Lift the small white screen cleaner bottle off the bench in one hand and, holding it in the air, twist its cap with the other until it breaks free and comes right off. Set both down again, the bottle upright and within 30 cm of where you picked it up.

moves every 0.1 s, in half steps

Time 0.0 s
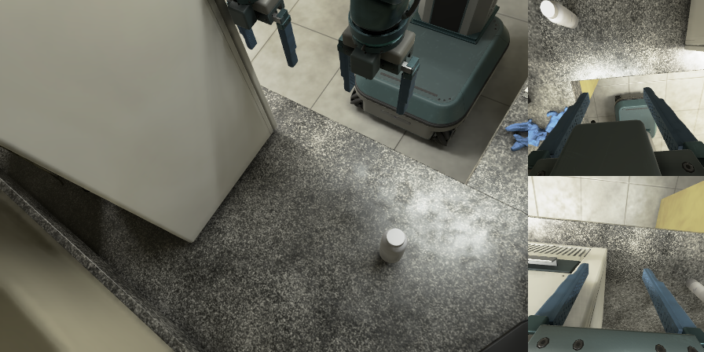C565 R472639362500600500581500442080e482576385 L513639332500600501419500558080e527576353

R500496502500500500461 L500496502
R513496491496506498500 L502496496496500502500
R532496476490514497500 L505496484490498507500
R553494456483522493500 L510494471485496511500
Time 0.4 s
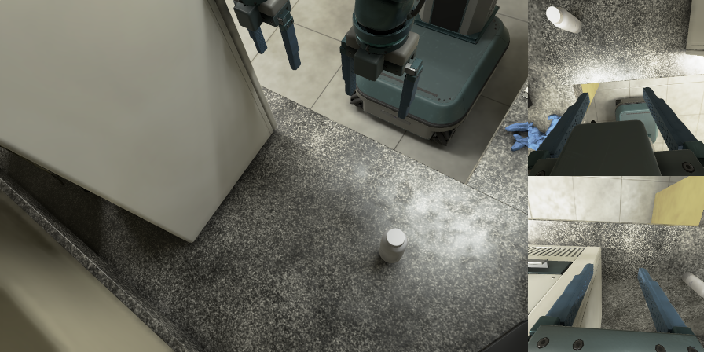C565 R475639359501600497578497438066e484576384 L513639330498600497418500558080e529576353

R570490437477532490500 L511490459479496516500
R575488426475540486500 L513486453473494518500
R573484424475544482500 L514480451471494520500
R563478425474546478500 L512476451471494518500
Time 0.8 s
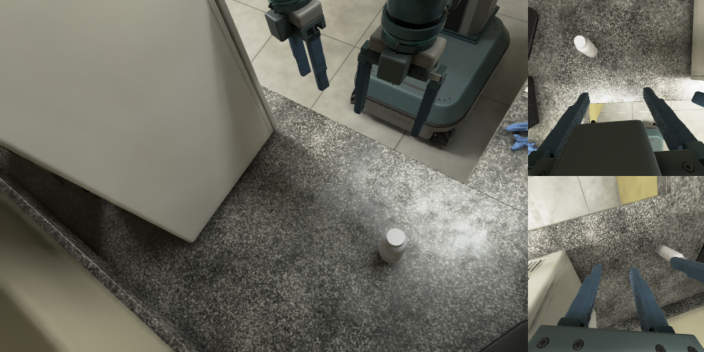C565 R492637341509597476553475419041e493576381 L516637319484596477416499554080e538576355

R555476428476548476500 L513472453471496518500
R541472431478546474500 L513468455473496518500
R533470431478546472500 L515466459473494516500
R521468436480546469500 L515462463473494514500
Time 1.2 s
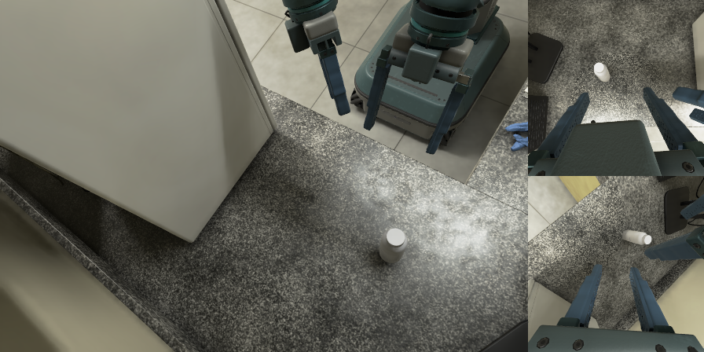C565 R500632326515589456515454412041e498576378 L519631309474587457414500551080e546576357

R512466439482546467500 L514460467473496514500
R502464442484544467500 L514458469475496516500
R494464444484544467500 L514456471475496514500
R484462445483544465500 L516454473475496514500
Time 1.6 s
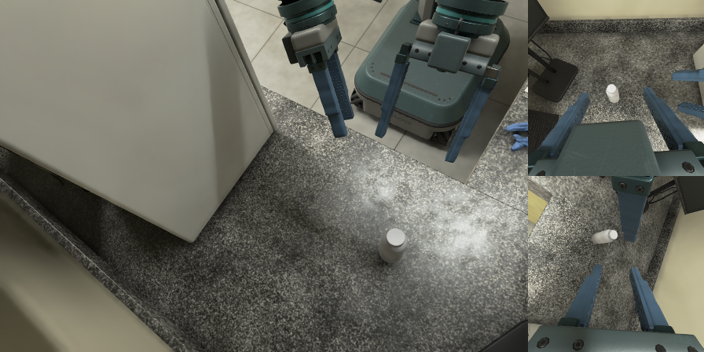C565 R500626312519578440473446421041e497576375 L522623301467574441413500548080e553576361

R474460448485542465500 L516452477475498514500
R473466458488536469500 L513458483479498512500
R478472470490526477500 L509468489484498507500
R485482483493516486500 L506478496490498505500
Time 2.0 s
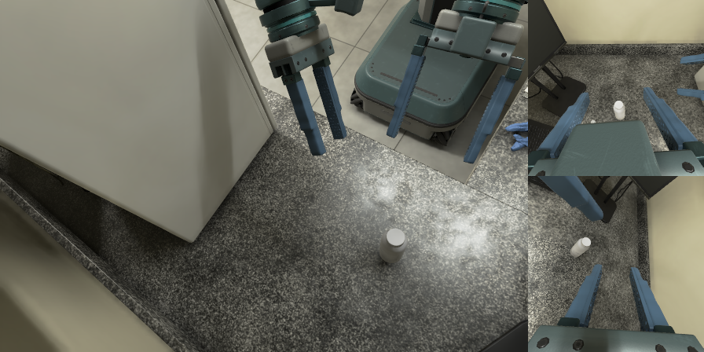C565 R495620303519569430444449435041e492576372 L525616297463562431412500547080e559576363

hold
R500494502
hold
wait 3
L500494504
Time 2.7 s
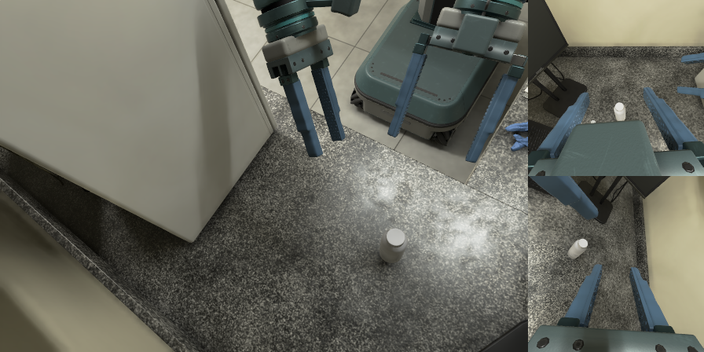C565 R495619303518568429443449436041e491576372 L525615297463561430412500547080e559576364

hold
L500496504
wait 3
R500500504 L500498502
R500508504e498512498 L500506502e498512500
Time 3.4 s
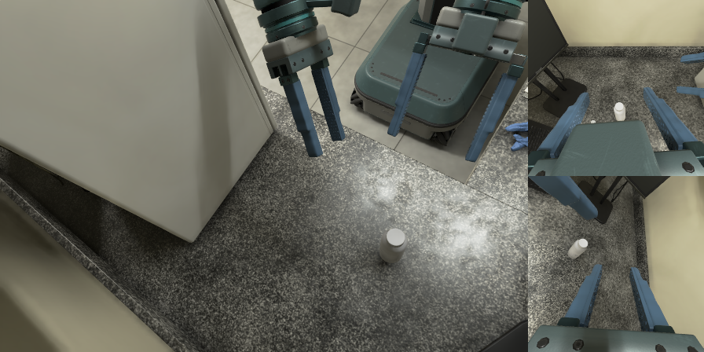C565 R495620303518568429443449436041e491577372 L525615298463561430412500547080e559577364

R500516502e498520498 L500516502e500520500
R500524502e498528498 L500524502e500528500
R500532502e498536498 L500532504e500536500
R500540502e498540496 L502540504e498540498
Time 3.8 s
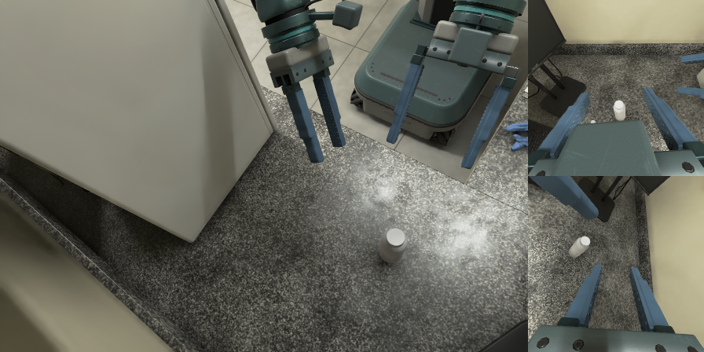C565 R495626303518568429443449436041e491583372 L525621298463561430412500547080e559583364

R500548502e500544494 L500546502e498544496
R500554502e499544490 L500554502e495544492
R500552502e499544492 L500552502498500500500e496544494
R502546504e500544498 L500544502e498544498
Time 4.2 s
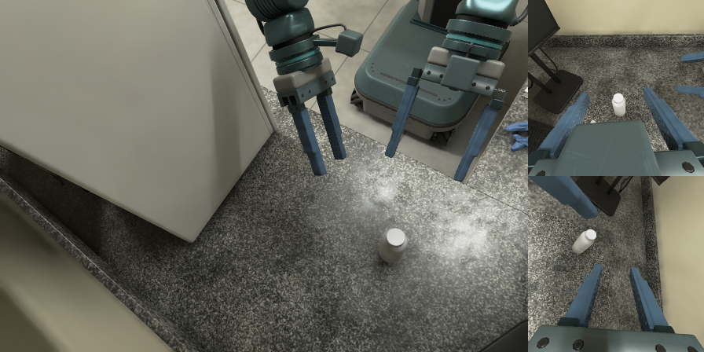C565 R495637303518570430443450435041e491593371 L525632297464563431412500547080e559593363

R502546504e500544498 L500544504e500544498
R500544502e498544498 L500544504e500544498
R500544502e498544496 L500544502e500544498
R500546502e498544498 L500546502e500544498
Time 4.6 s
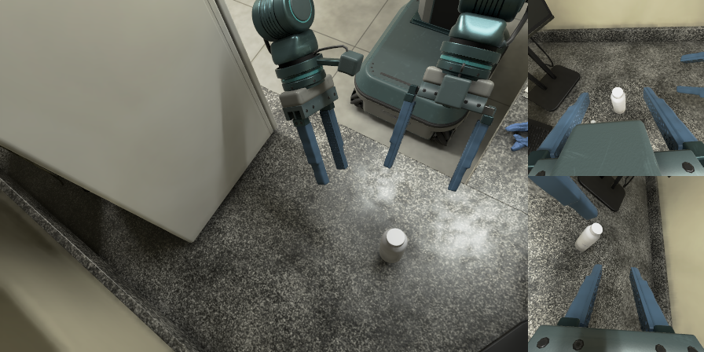C565 R495645303518569430443450435041e491603371 L525641298463563431412500547080e559603364

R500546502e498544496 L500546502e500544498
R500546502e498544496 L500546502e500544498
R500546504e498544498 L500544502e500544498
R500546504e498544498 L502544504e500544498
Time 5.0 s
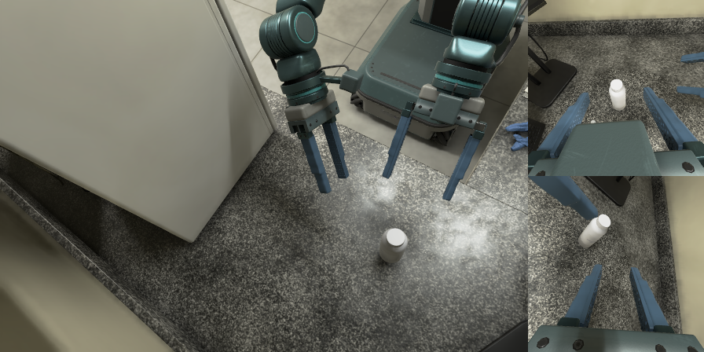C565 R495657303518569430443450435041e491613371 L525652298463563431412500547080e559613364

R500546502e498544496 L502546504e500544498
R500544502e498544496 L500544502e500544496
R500548502e500544496 L500546502e498544496
R500546502e498544496 L500546502e498544496
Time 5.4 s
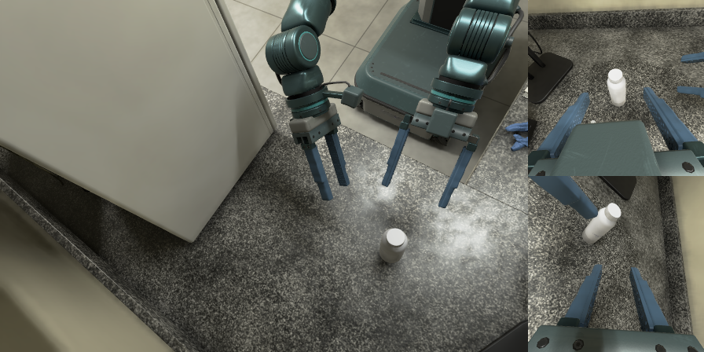C565 R495667303518570430443450435041e491623371 L525662298464563431412500547080e559623364

R500546502e500544496 L500546502e498544496
R500546502e500544496 L500546502e498544496
R500546502e498544496 L500546502e500544498
R500546502e500544498 L500546502e500544498
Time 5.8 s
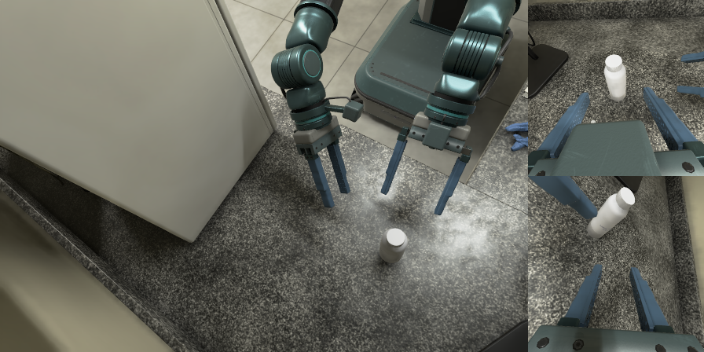C565 R495677303518569430443450435041e491633371 L525672298464563431412500547080e559633364

R500546502e500544496 L500546502e500544498
R500544502e500544498 L500544502e500544498
R500542502e498544500 L500540502e500544500
R500536502e498544502 L500534502e502544502
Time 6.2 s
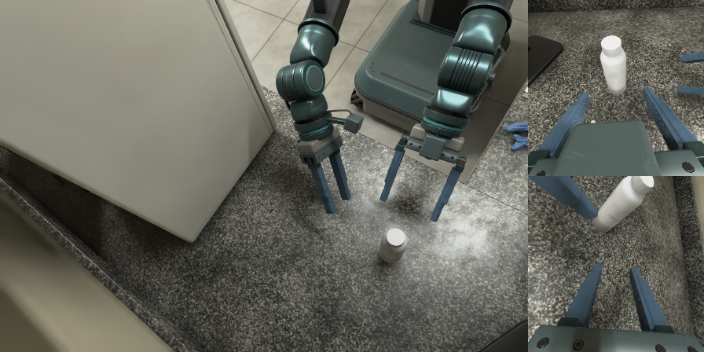C565 R495686303518569430443449435041e491643371 L525682298463562431412500547080e559643364

R500528502e498536502 L500526502e502536502
R500516502e498522500 L500516502e500522500
R500506502e498510498 L500506502e500510498
hold
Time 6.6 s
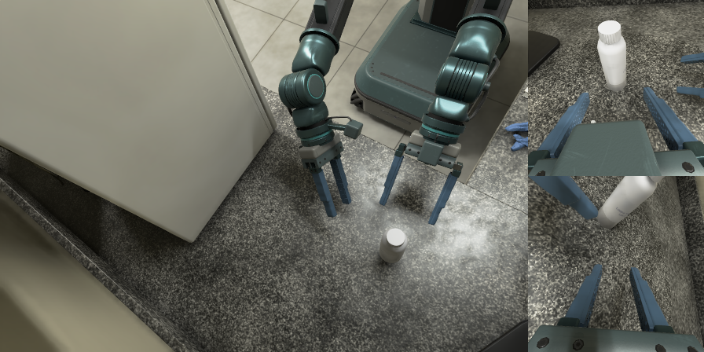C565 R495691303518568429443449436041e491648372 L525687298463561430412500547080e559648364

hold
hold
L493496488
L486494473
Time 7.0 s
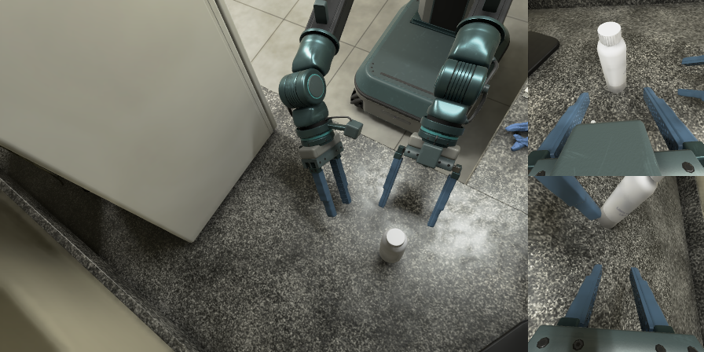C565 R495691303518568429443449436041e491648372 L524687296463561430412500547080e558648363

R500496502 L479494459
L474494452
L470494446500500500500
L472494448500500500493
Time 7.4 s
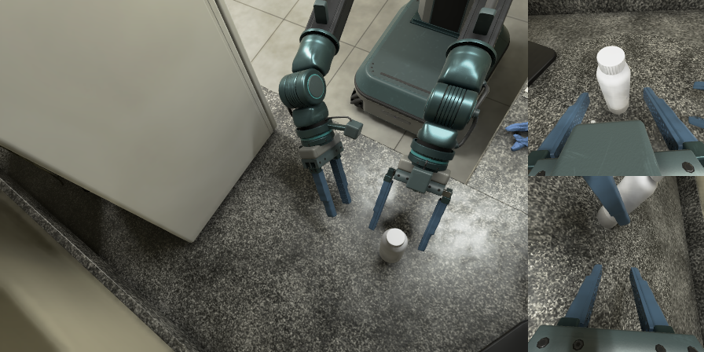C565 R495691303518568429443449436041e491648372 L519687286463561430412500547080e553648353

L479494463
L488494479
L495494492
hold
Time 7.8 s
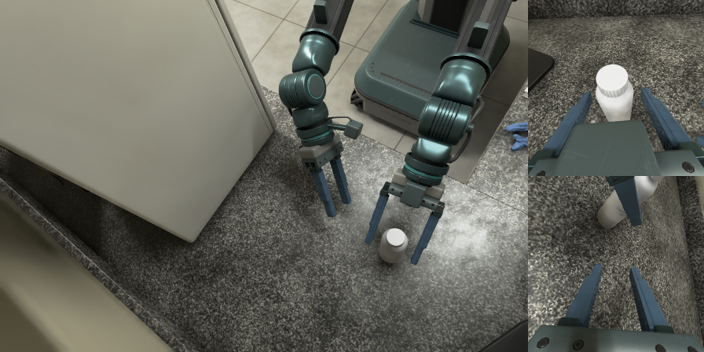C565 R495691303518568429443449436041e491648372 L516687280463561430412500547073e550648347

L500494502500500500493
hold
L500494502500500500493
hold
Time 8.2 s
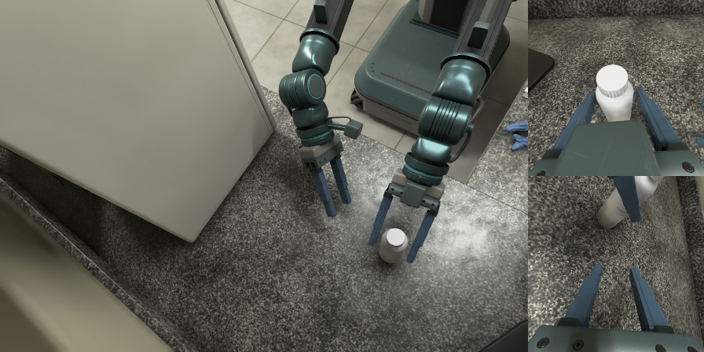C565 R495691303518568429443449436041e491648372 L516687280463561430412500547059e550648347

L500494502500500500493
hold
L500496502500500500493
hold
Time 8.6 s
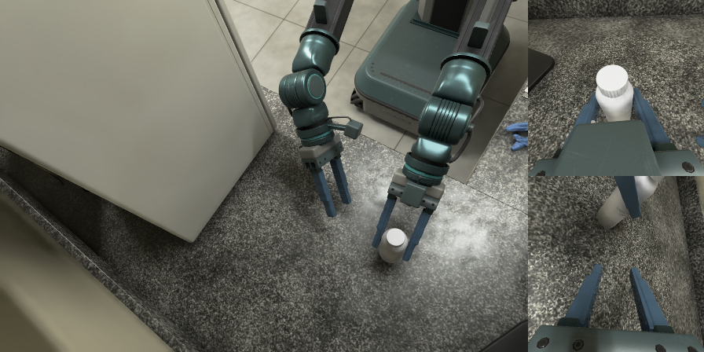C565 R495691303518568429443449436041e491648372 L515687280463561430412500547045e550648347

L500496502500500500493
hold
L500494502500500500493
hold
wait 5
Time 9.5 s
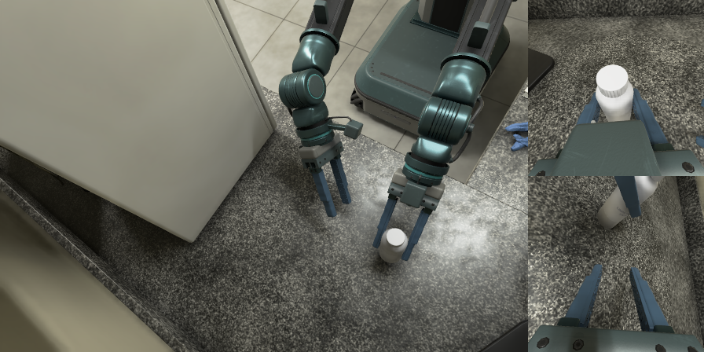C565 R495691303518568429443449436041e491648372 L515687280463561430412500547042e550648347

R500492502 L502492502
R500480502e498484498 L502480502e498484498
R500466502e498470498 L500466502e498470498
R500452502e498462500 L500450502e498462500
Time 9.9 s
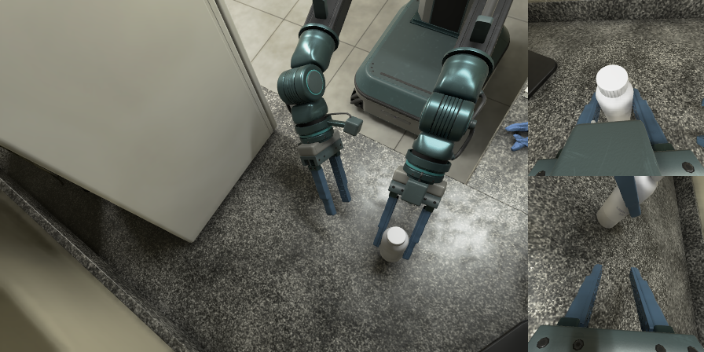C565 R495687303518568429443449436041e491645372 L516683280463561430412500547042e550645347

R500442502e498456504 L500440502e500456504
R500438502e498456504 L500438502e500456504
R500442502e498456502 L500442502e500456502
R500446502e498456500 L500446502e500456500
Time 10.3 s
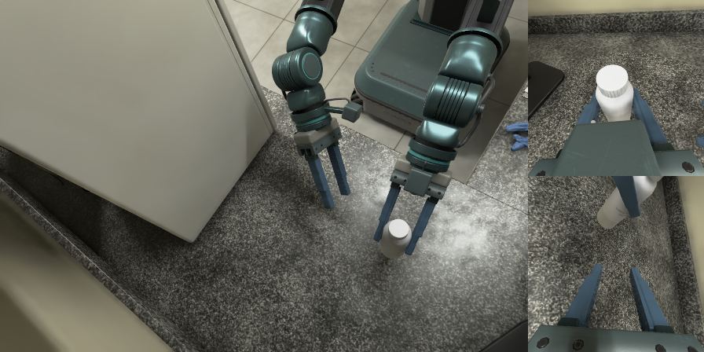C565 R495676303518567428442448437041e491635372 L516672280462559429412500547042e550635347

R500444502e498456500 L500444502e500456500
R502444502e498456500 L500444502e500456500
R502448504e500456498 L500446502e498456500
R500452502e500456496 L500452502e498456496
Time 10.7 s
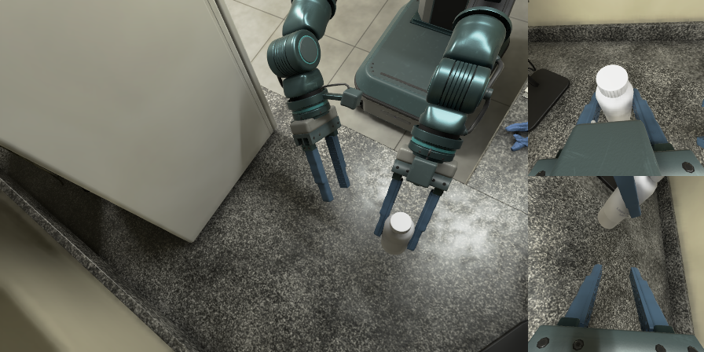C565 R495666303518567428443448437041e491625372 L516662280462560429412500547042e550625347

R500462502e499460492 L500462502e496460494
hold
hold
R500498502
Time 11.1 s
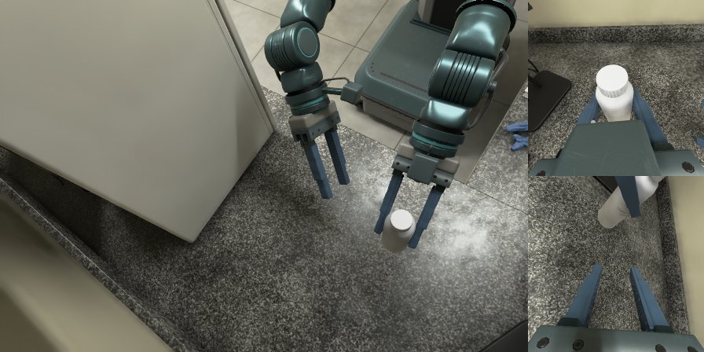C565 R495663303518568429443449436041e491620372 L515659280463561430412500547042e550620346

hold
hold
R512496505505504490500 L507502510499508488500
R525498508508508475500 L513512517498518476500
R537498511513512465500 L518522525497530464500
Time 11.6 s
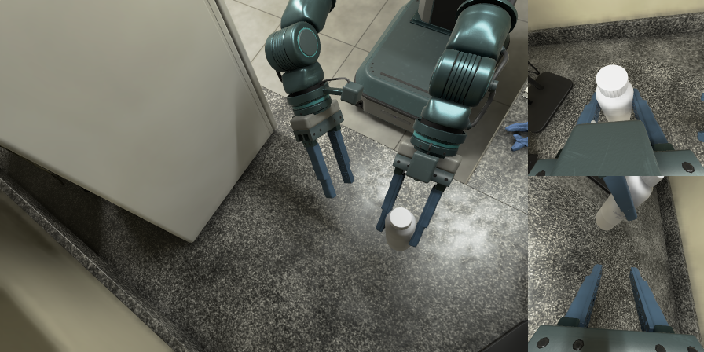C565 R497663304521569430439454436041e492620371 L516660281464563431414505551042e550620347

R543496515517514457500 L522528530499538456500
R543492517521516454500 L522528532501542454500
R540492519523516454500 L522528532501544456500
R536490521523516454500 L521526535501546458500
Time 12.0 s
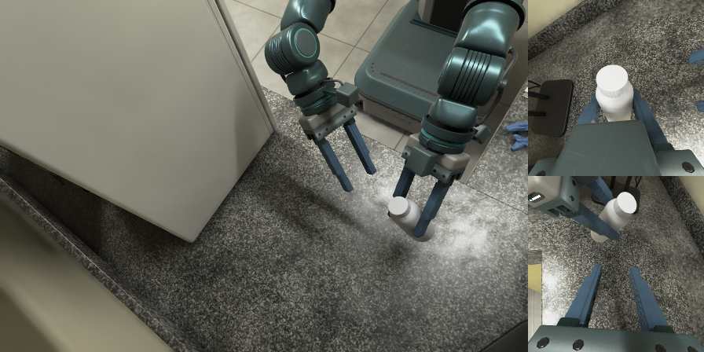C565 R506663307537569438420490441041e491620370 L521667288467575442442532575042e553620347

R532488522525518456500 L521526535501548460500
R528486520527520456500 L519524535501550462500
R524486520529520456500 L519522535503552464500
R522486520531522458500 L519520535504552468500
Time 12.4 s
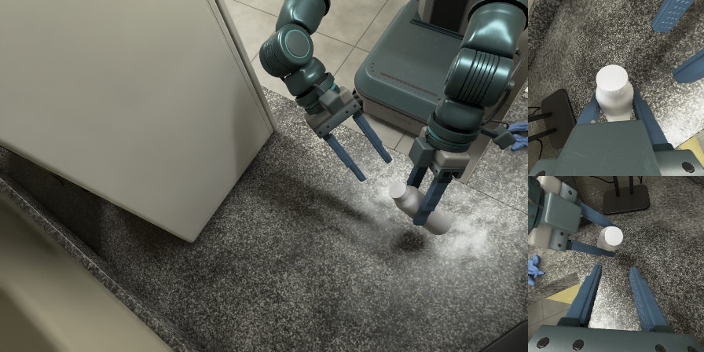C565 R512662311550566444415524453041e489620370 L525673294470583454479542588042e554620346

R521486518533524459500 L517518535504552470500
R521492514537528461500 L516514533502548474500
R517496509538532467500 L512510527503542480500
R514500503530528478500 L507504518503528488500
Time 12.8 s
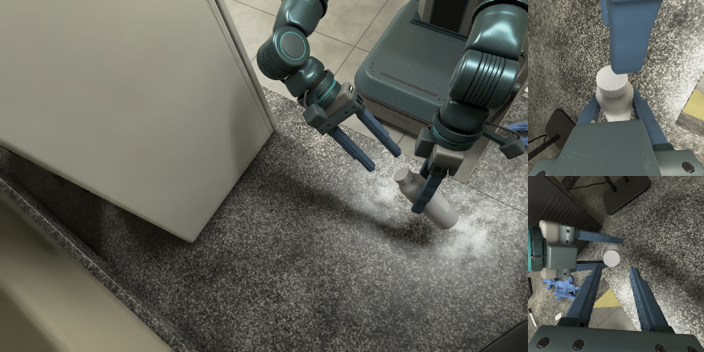C565 R517661314558564450421560485041e488620369 L529677301474591468525539589042e555620345

R512504499521520488500 L505500508502512494500
R506502500512512495500 L502498504500504498500
hold
hold
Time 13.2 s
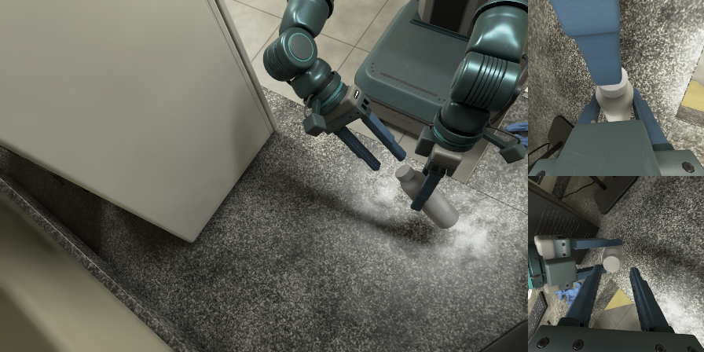C565 R518662313557566451424565500041e490620368 L529678302474592470532537587042e555620345

hold
hold
R506500498498500504500 L496494504500500502500
R510504495498498506500 L490494507500502504500
R514506493499498510500 L483492509503502508500
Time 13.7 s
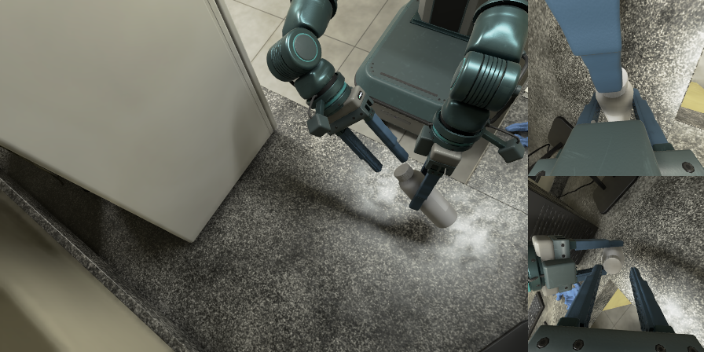C565 R519663313556567451423563499041e492620367 L528678303473592470532538587042e555620345

R512510493499500512500 L479492510503502510500
R508508495499500510500 L483492509503504508500
R502504498501500508500 L489492509502504506500
L494492504
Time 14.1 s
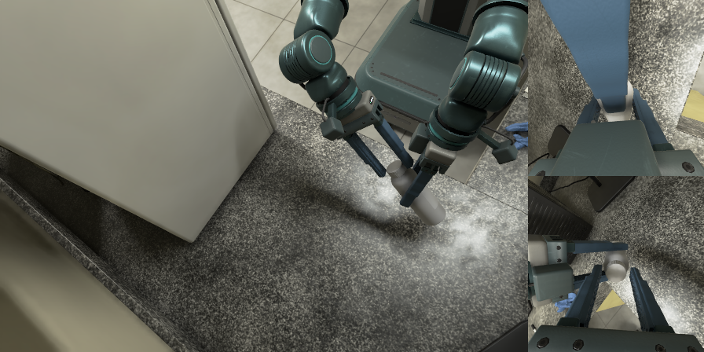C565 R521665311551571451418557499041e496620366 L525677304467590473531538587042e555620345

L498494502500500502500
R500496502
R500496502500500500460
hold
hold
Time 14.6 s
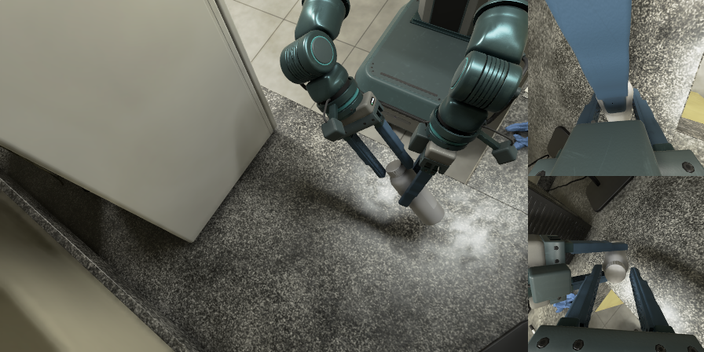C565 R521665311550572452418557499041e496620366 L524677304466590473531537587042e555620344

hold
hold
hold
hold
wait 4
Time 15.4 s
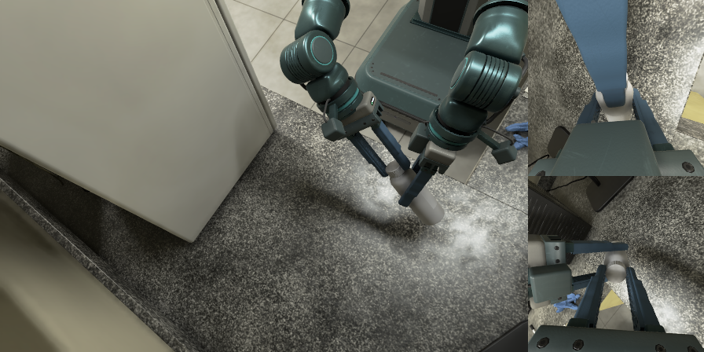C565 R521665311550572452418557499029e496620366 L524677304466590473531538587042e555620344

R500496502491488509500
R500496502483476517500
R500496504474462526500
R500498504465448537500
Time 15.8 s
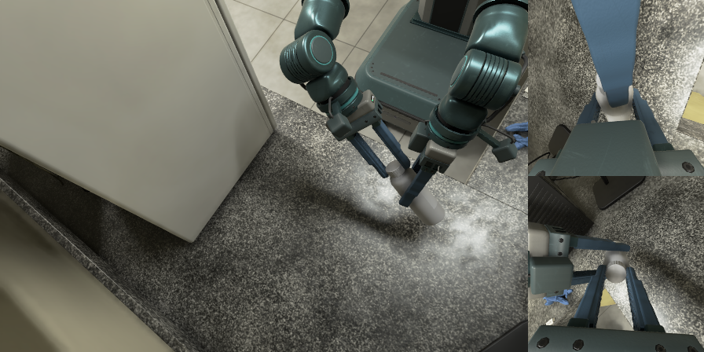C565 R521665311551571451414548481029e496620366 L524676304466590472530539587042e556620345

R500498502453434546500
R500498502448426552500
R500496502446424552500
R500496502446424552500
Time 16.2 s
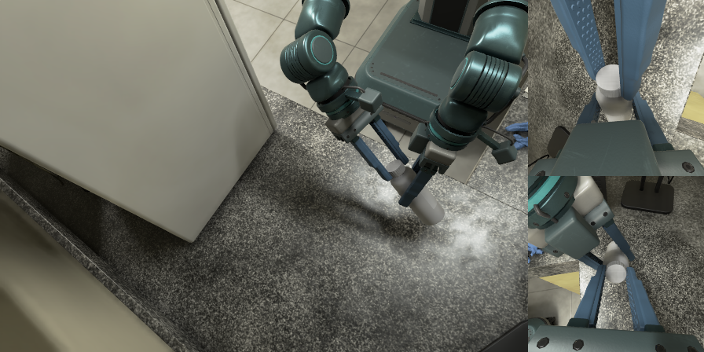C565 R521665311550571451430501429029e496620366 L524677304466590473531537587042e555620344

R502496502448424552500
R502496504448424552500
R500496504448424552500 L500496502
R500496504448424552500
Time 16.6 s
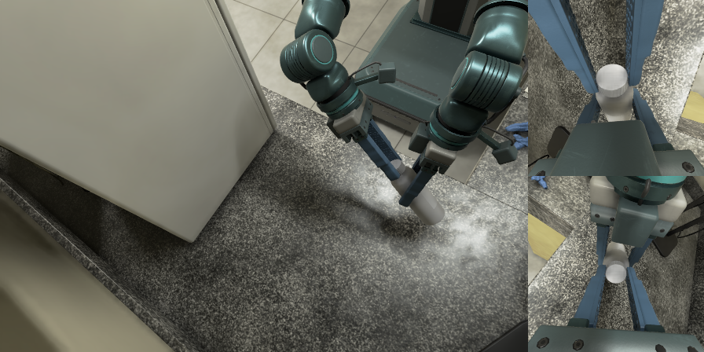C565 R521665311550571451487450414029e496620366 L525677304466590473531537587042e556620345

R502496502448422552500
R502496504448422552500
R500496504446424552500 L500496502498500498500
R500496504446424552500
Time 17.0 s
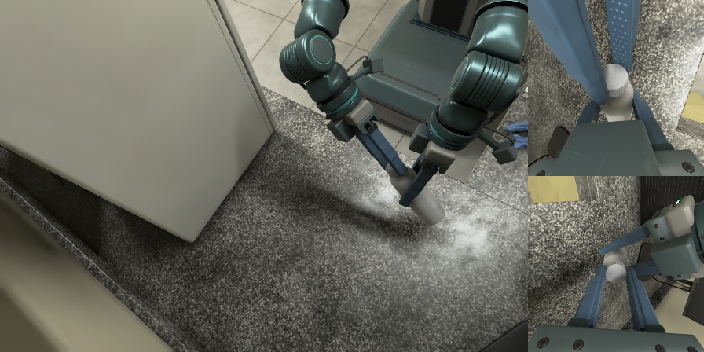C565 R521665311550571451552430452029e496620366 L525677304467590473531538587042e555620345

R502496504448424552500 L502496502
R502498502448424552500
R500498502448424552500
R500498502446424552500
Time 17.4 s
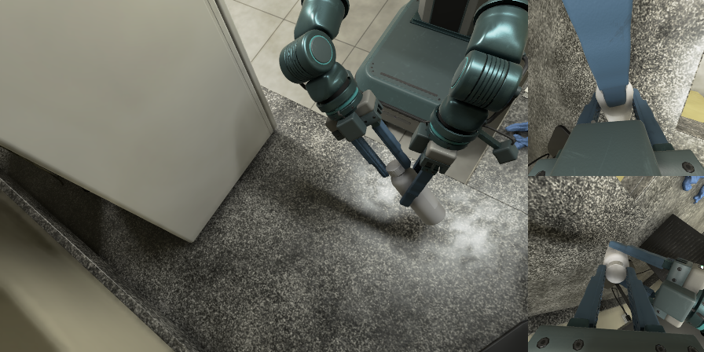C565 R521665311551571451585451519029e496620366 L525677304467590473531538587042e556620345

R500498504446424552500
R500498504446426552500 L500496502
R500498502446426552500
R500496502446424552500 L502496500
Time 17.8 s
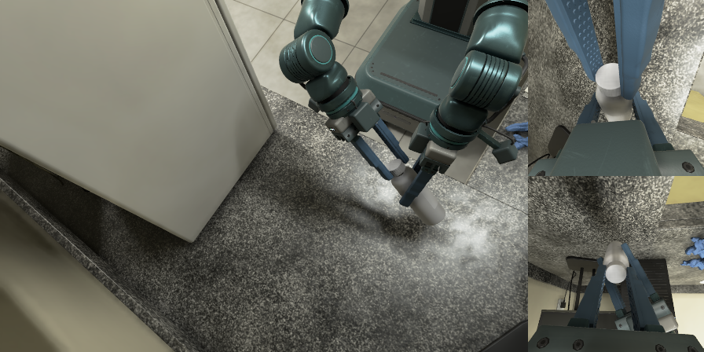C565 R521665311551571451567502574029e496620366 L525677304467590473531538587042e556620345

R498496502446424552500 L502496502500498498500
R498496504446426552500 L502496502
R498494504446426552500 L502496502
R500494502446428550500 L504496500
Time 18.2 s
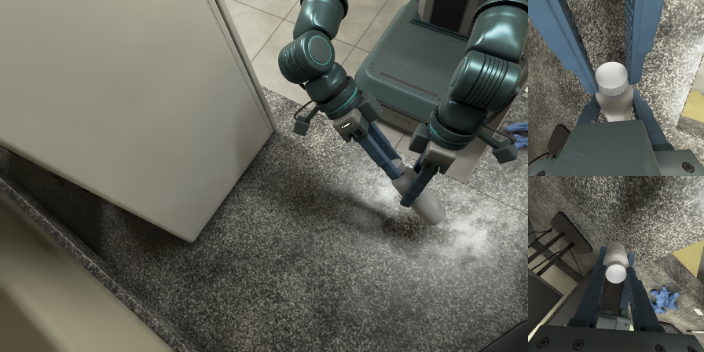C565 R521665311552571451509552585029e496620366 L525677304468590472531538587042e555620345

R500494502453436544500 L502496500500500498500
R500494504462448535500 L502496502
R500494504477470520500
R500494502
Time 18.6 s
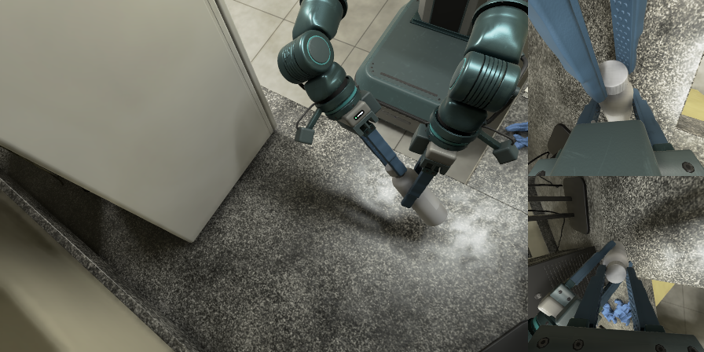C565 R521665311552570451466569563029e496620366 L525677304468591472531538587042e555620345

L500494502
hold
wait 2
R500494504 L504494500
R500490504500500496500 L508496499498498496500
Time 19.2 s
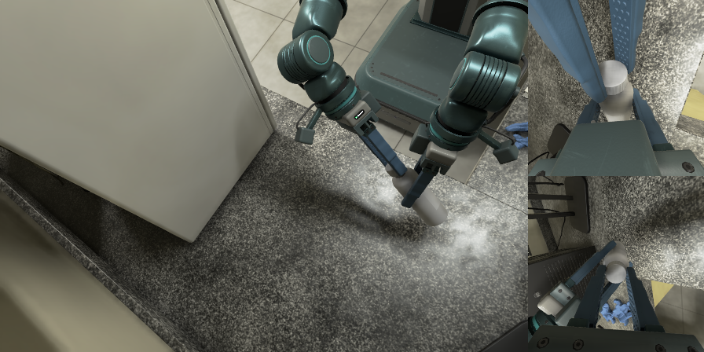C565 R521664311552570451464570562029e495620366 L526677304468591472531538587042e556620345

R498486506500500494500 L512496497498498494500
R497486508499500492500 L514496495498496494500
R491492517502498496500 L517494487496486496500
R484504523504494502500 L516492479494474502500
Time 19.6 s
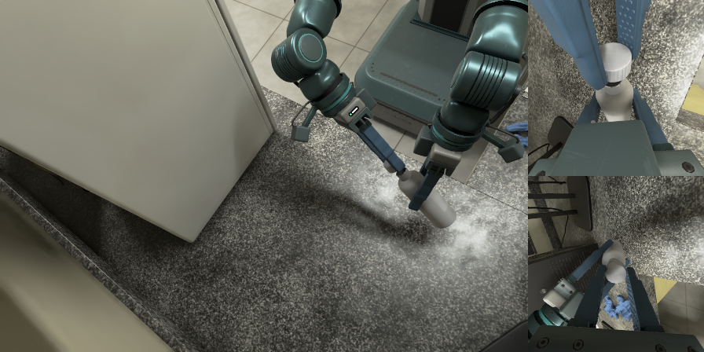C565 R520663313555568452467571562029e493620367 L529677302473591469528538588042e555620345

R474520532507490514500 L508486471495462510500
R467532539512486523507 L501480464494452521500
R461538541514486527500 L495474462494448527500
R457538541514486531500 L493472464494448531500
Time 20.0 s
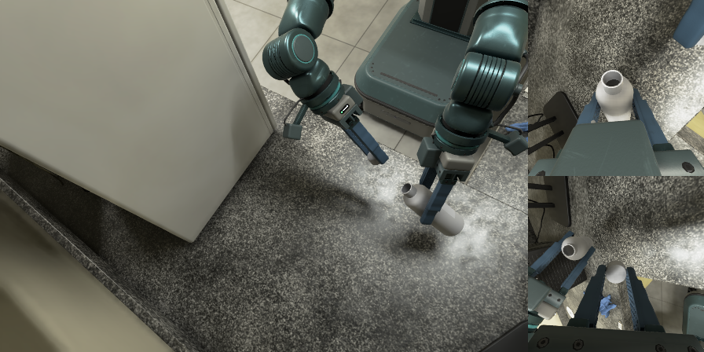C565 R513670320549579462452560564029e490620368 L529674294474586456492543590042e556620345

R455536543514486531500 L491472467494450533500
R455534543516486531500 L491470467497452534500
R453530544516486531500 L492468469497454538500
R451526544516486531500 L492466471497456538500
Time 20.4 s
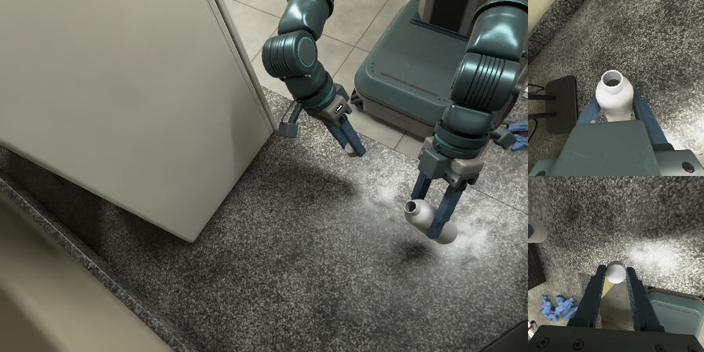C565 R503678329532592476433540563029e491620368 L528669286471578444450538578042e556620345

R447520544518486531500 L490466473497456540500
R445516544518488531500 L490464473497458542500
R445512544518488531500 L490462473499460544500
R447506542518488529500 L492462475499464544500
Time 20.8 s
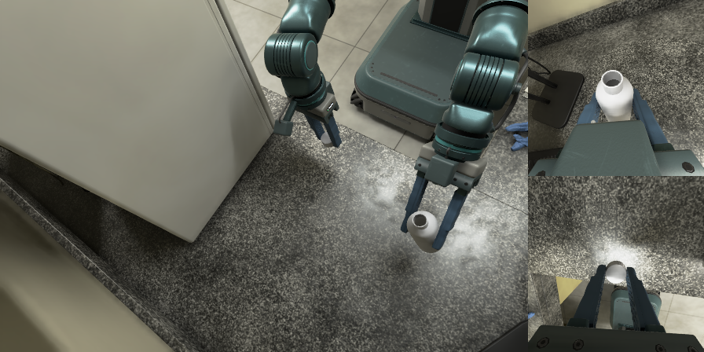C565 R492682337515598489422518560029e491620368 L526664280469569434422521559042e555620345

R458500533516490523500 L495468482499472536500
R470498524511494515500 L495476490500480526500
R485496513 L498486496
R496496506502500502500 L500492500500498504500
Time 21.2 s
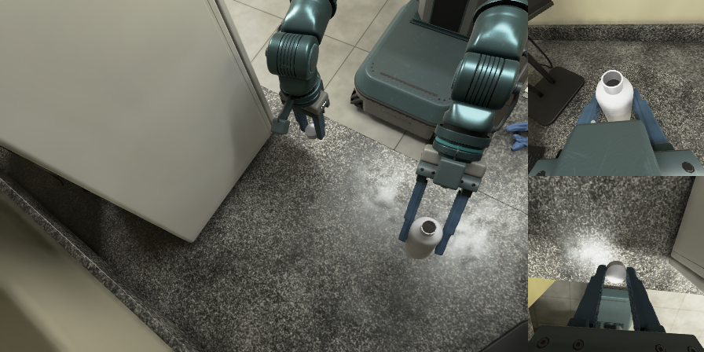C565 R484683343500600500417500556029e491620368 L524658276466561428410500543042e555620345

R500496502500500502500
hold
hold
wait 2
R502500502 L500500502
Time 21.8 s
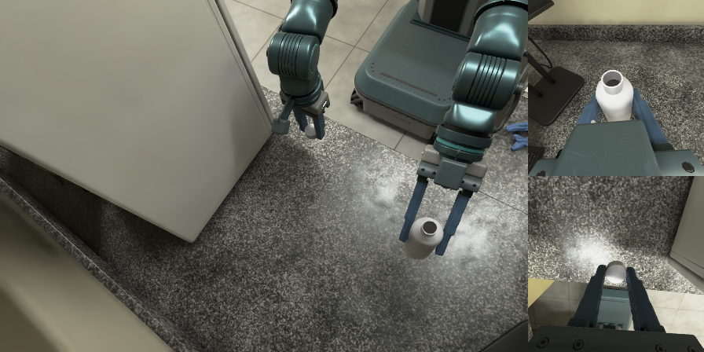C565 R484683344499600500417499556029e492620368 L525658276466561428410500543042e556620345

R500512502e498516498 L500512502e498516498
R500530502e498532498 L500528502e498532498
R500544502e498542498 L500542502e498542498
R500552502e498546498 L500550502e496546494
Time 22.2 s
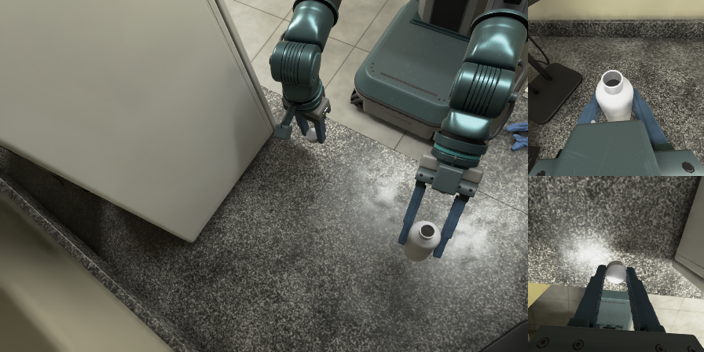C565 R484689344499600500417499556029e492626368 L524665276466561428410500543042e556626345

R500554502e498544498 L500552502e496544494
R500552502e498544498 L500546502e496544496
R500546502e498544498 L500538502e498544502
R500532502e498538498 L500524504e500538504
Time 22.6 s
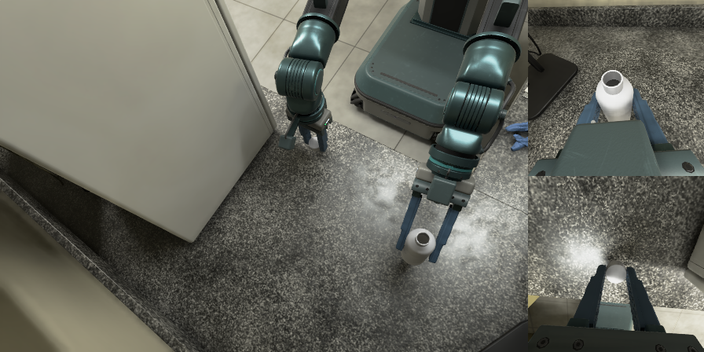C565 R484699344499600500417499556029e492636368 L524675276466562429409500543042e555636344

L500508504
hold
hold
R500496502
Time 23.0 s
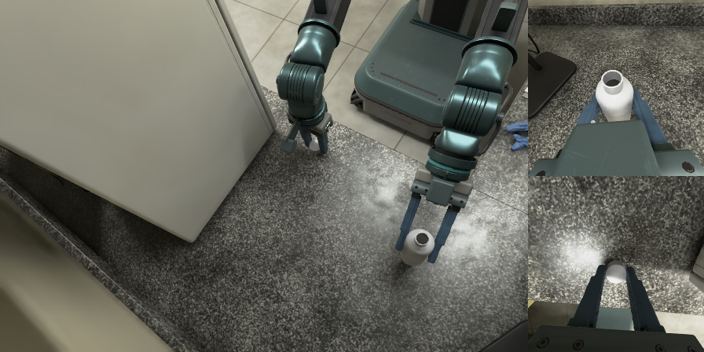C565 R484701344499600500417499556029e492638368 L524677276466561428410500543042e556638345

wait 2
R500498502 L500496502
R500500502 L500498502
R500502502 L500500502
R500502502 L500500502
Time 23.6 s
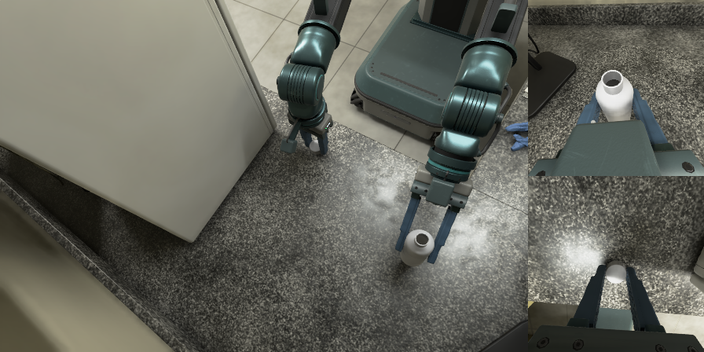C565 R484702344499600500417499556029e492639368 L524678276466561428410500543042e556639345

R500502502 L500502502
R500504502 L500504502
R500504502 L500504502
R500506502 L500504502
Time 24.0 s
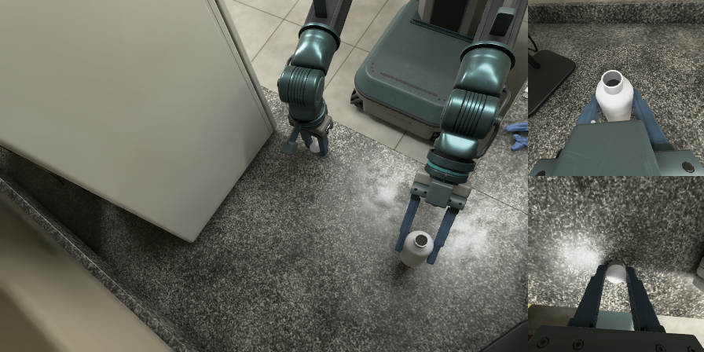C565 R484704344499600500417499556030e492641368 L524679276466561428410500543042e556641345

R500496502e500500498 L500496502e500500498
hold
hold
hold
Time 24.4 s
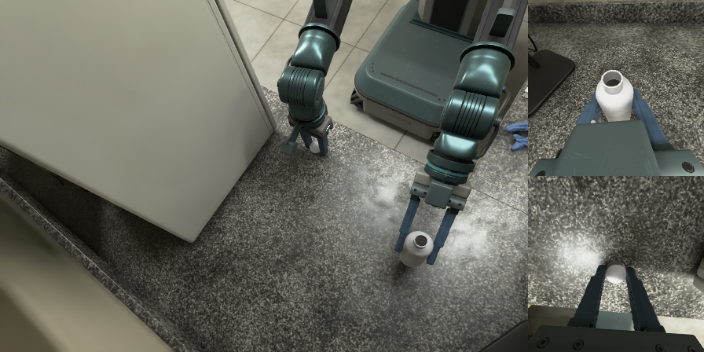C565 R484704343499600500417499556029e492641368 L524679276466561428410500543042e556641344

hold
R500496502500500500514
L500494502
hold
hold
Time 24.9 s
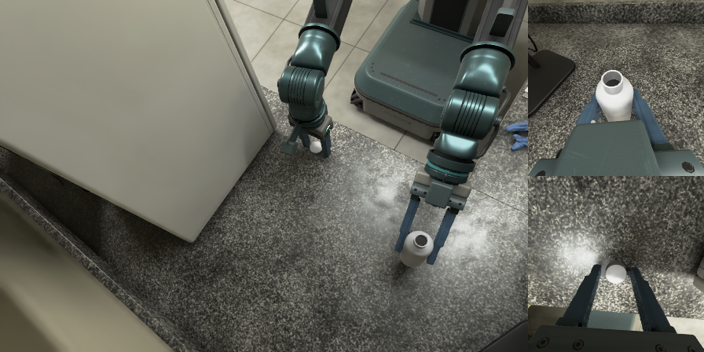C565 R484704344499600500417499556043e492641368 L524679276466561428410500543042e556641345

R500494502500500500512
R500494502494500504500
R502494504487500509515
R504492506479500514500
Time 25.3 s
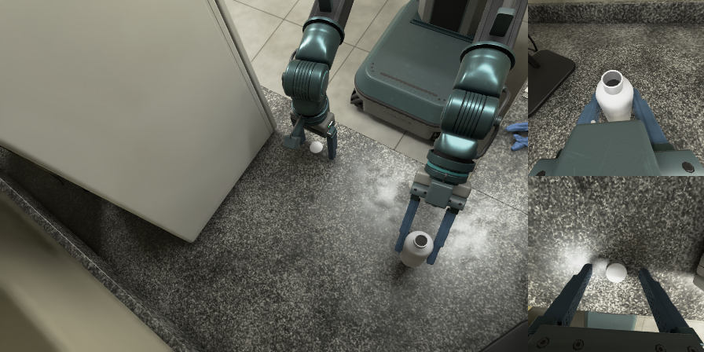C565 R484703344495600494417499556070e494641371 L524679276466561428410500543042e556641345

R505488508473500518510
R505482510471500520500
R505478512471500520500
R507474514471500518500
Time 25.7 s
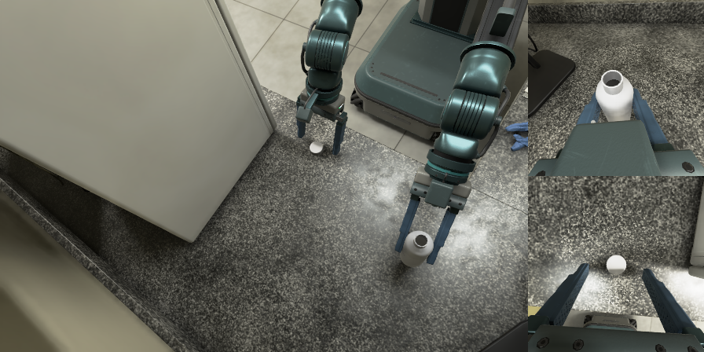C565 R485700346481594473417499556080e503641385 L524679276466561428410500543042e556641345

R511470517471500518500
R514464521471500520500
R516460523471500520500
R516458525471500518500
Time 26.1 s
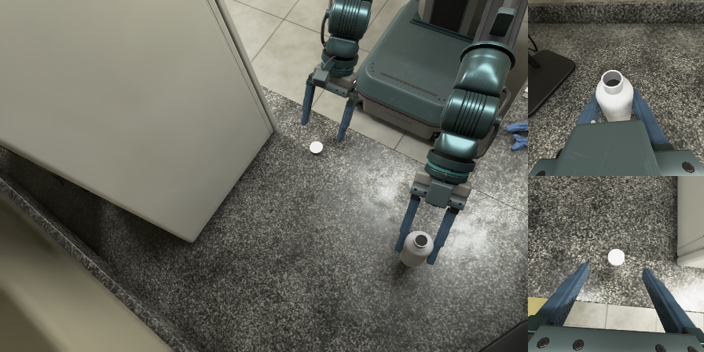C565 R488694349470585457417499556080e513641401 L524679276466561428410500543042e556641345

R518454527471500518500
R516456527475500518500
R514462523481500513500
R509474513487500509500
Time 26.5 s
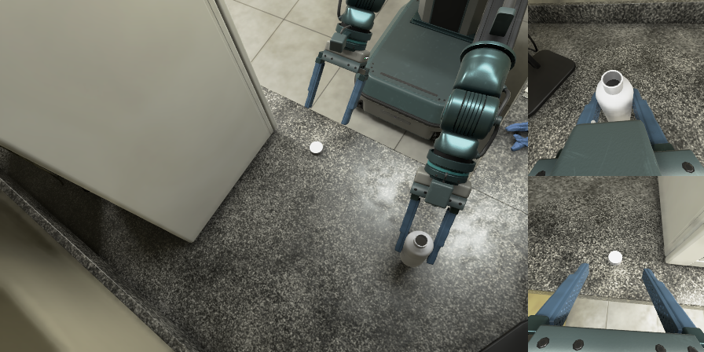C565 R491685355460570442417500556080e521641415 L524679276466561428410500543042e556641344

R504486506
hold
R500498502
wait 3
R500496504
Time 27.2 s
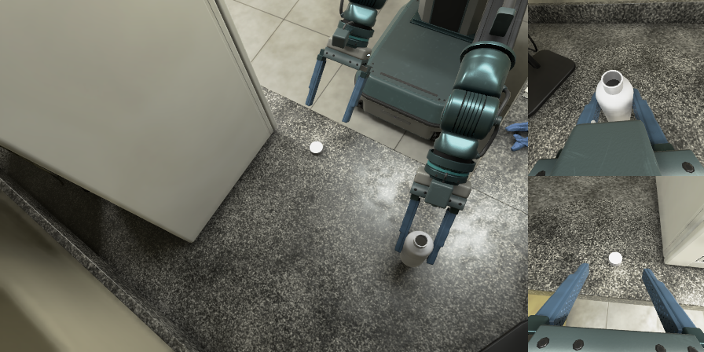C565 R491684355459569441417499556080e523641417 L524679276466561428410500543042e555641344

hold
hold
hold
R500504502e500508500 L500502502e500508500
R500518502e500522500 L500516502e500522500
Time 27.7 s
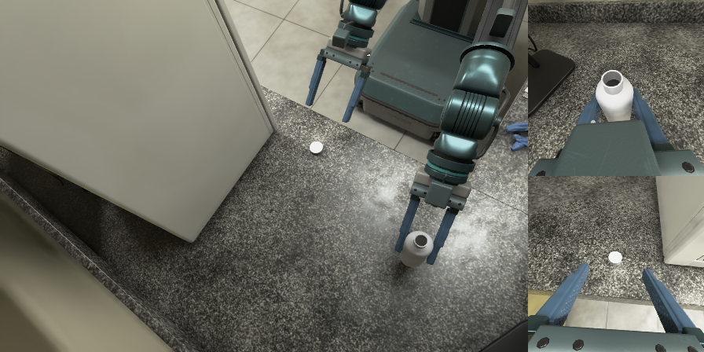C565 R491685355459569441417499556080e523641417 L524680276466561428410500543042e556641344

R500532502e500536500 L500530502e500536500
R500534502e500538500 L500534502e500538500
R500526502e500530500 L500526502e500530500
hold
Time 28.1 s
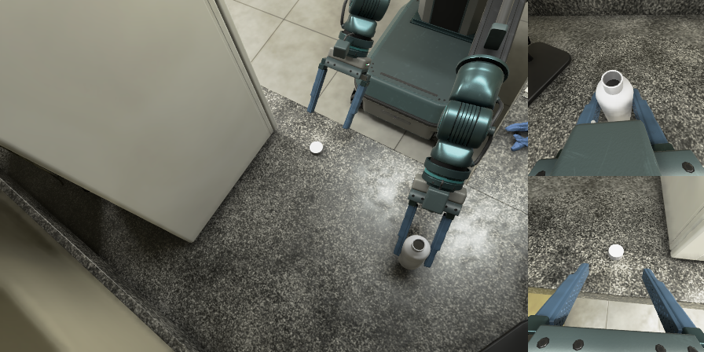C565 R491692355459569441417500556080e523648417 L524687276466560428410500543042e555648344

hold
hold
hold
L500496502500500500516
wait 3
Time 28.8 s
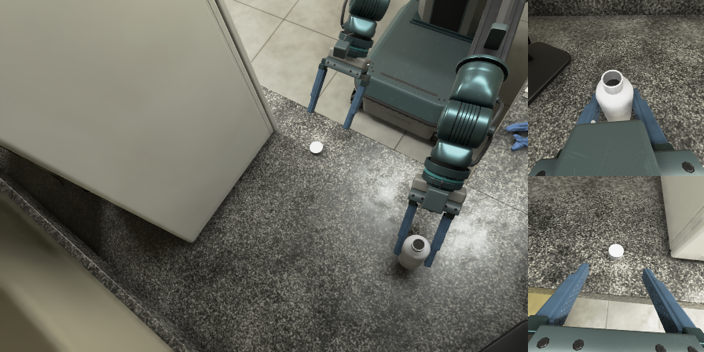C565 R491692355459569441417500556080e523649417 L524687276466561428410500543042e556649345

hold
hold
L500496502500500500522
L505496512
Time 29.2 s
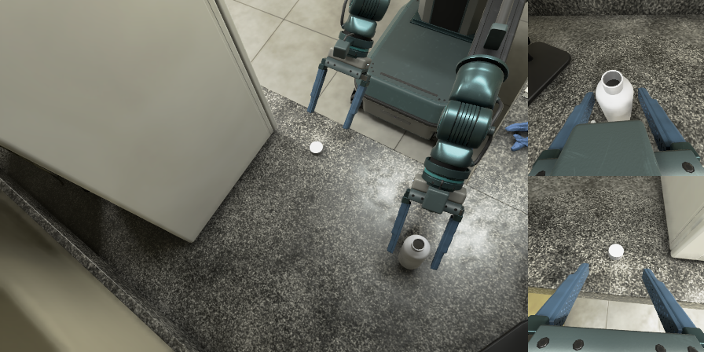C565 R491692355459569441417500556080e523649417 L524687276466561428410500543072e555649345

L514496527
L524496546
L529496562
L531496570
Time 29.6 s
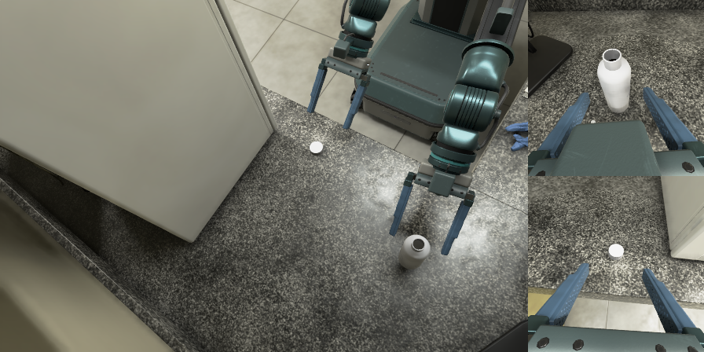C565 R491692355459569441417499556080e523649417 L529687285466561428410500543080e560649353

L533496570
L529496560
L521496545
L512498525
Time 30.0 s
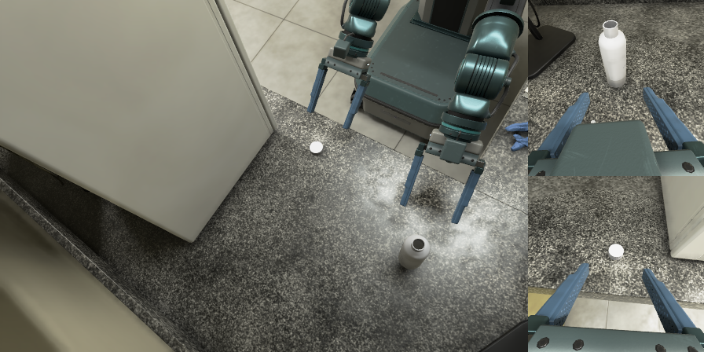C565 R491692355459569441417500556080e523649417 L534687297466561428410500543080e566649366

L505498510
hold
L500496502
hold
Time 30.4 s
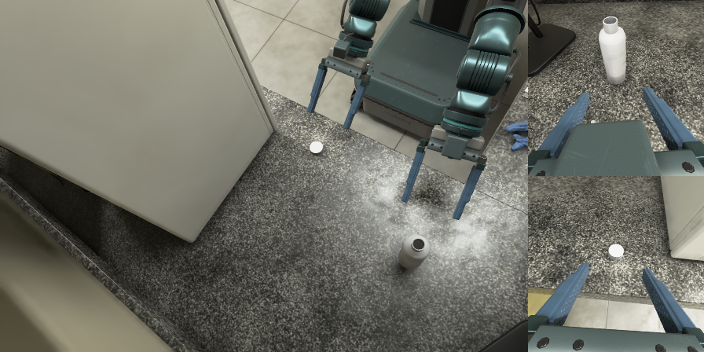C565 R491692355459569441417500556080e523649417 L535687299466561428410500543080e566649367

hold
hold
hold
hold
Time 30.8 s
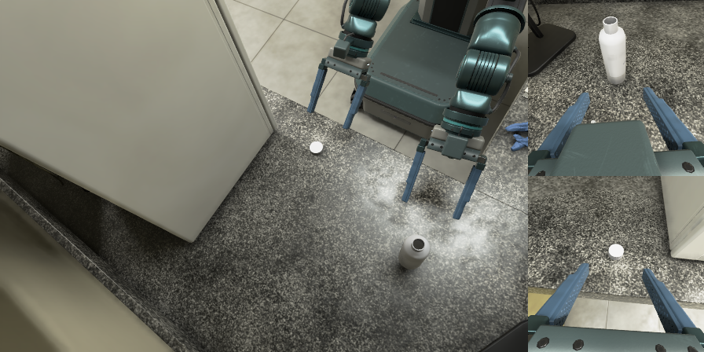C565 R491692355459569441417500556080e523649417 L535687299466561428410500543080e566649367

done
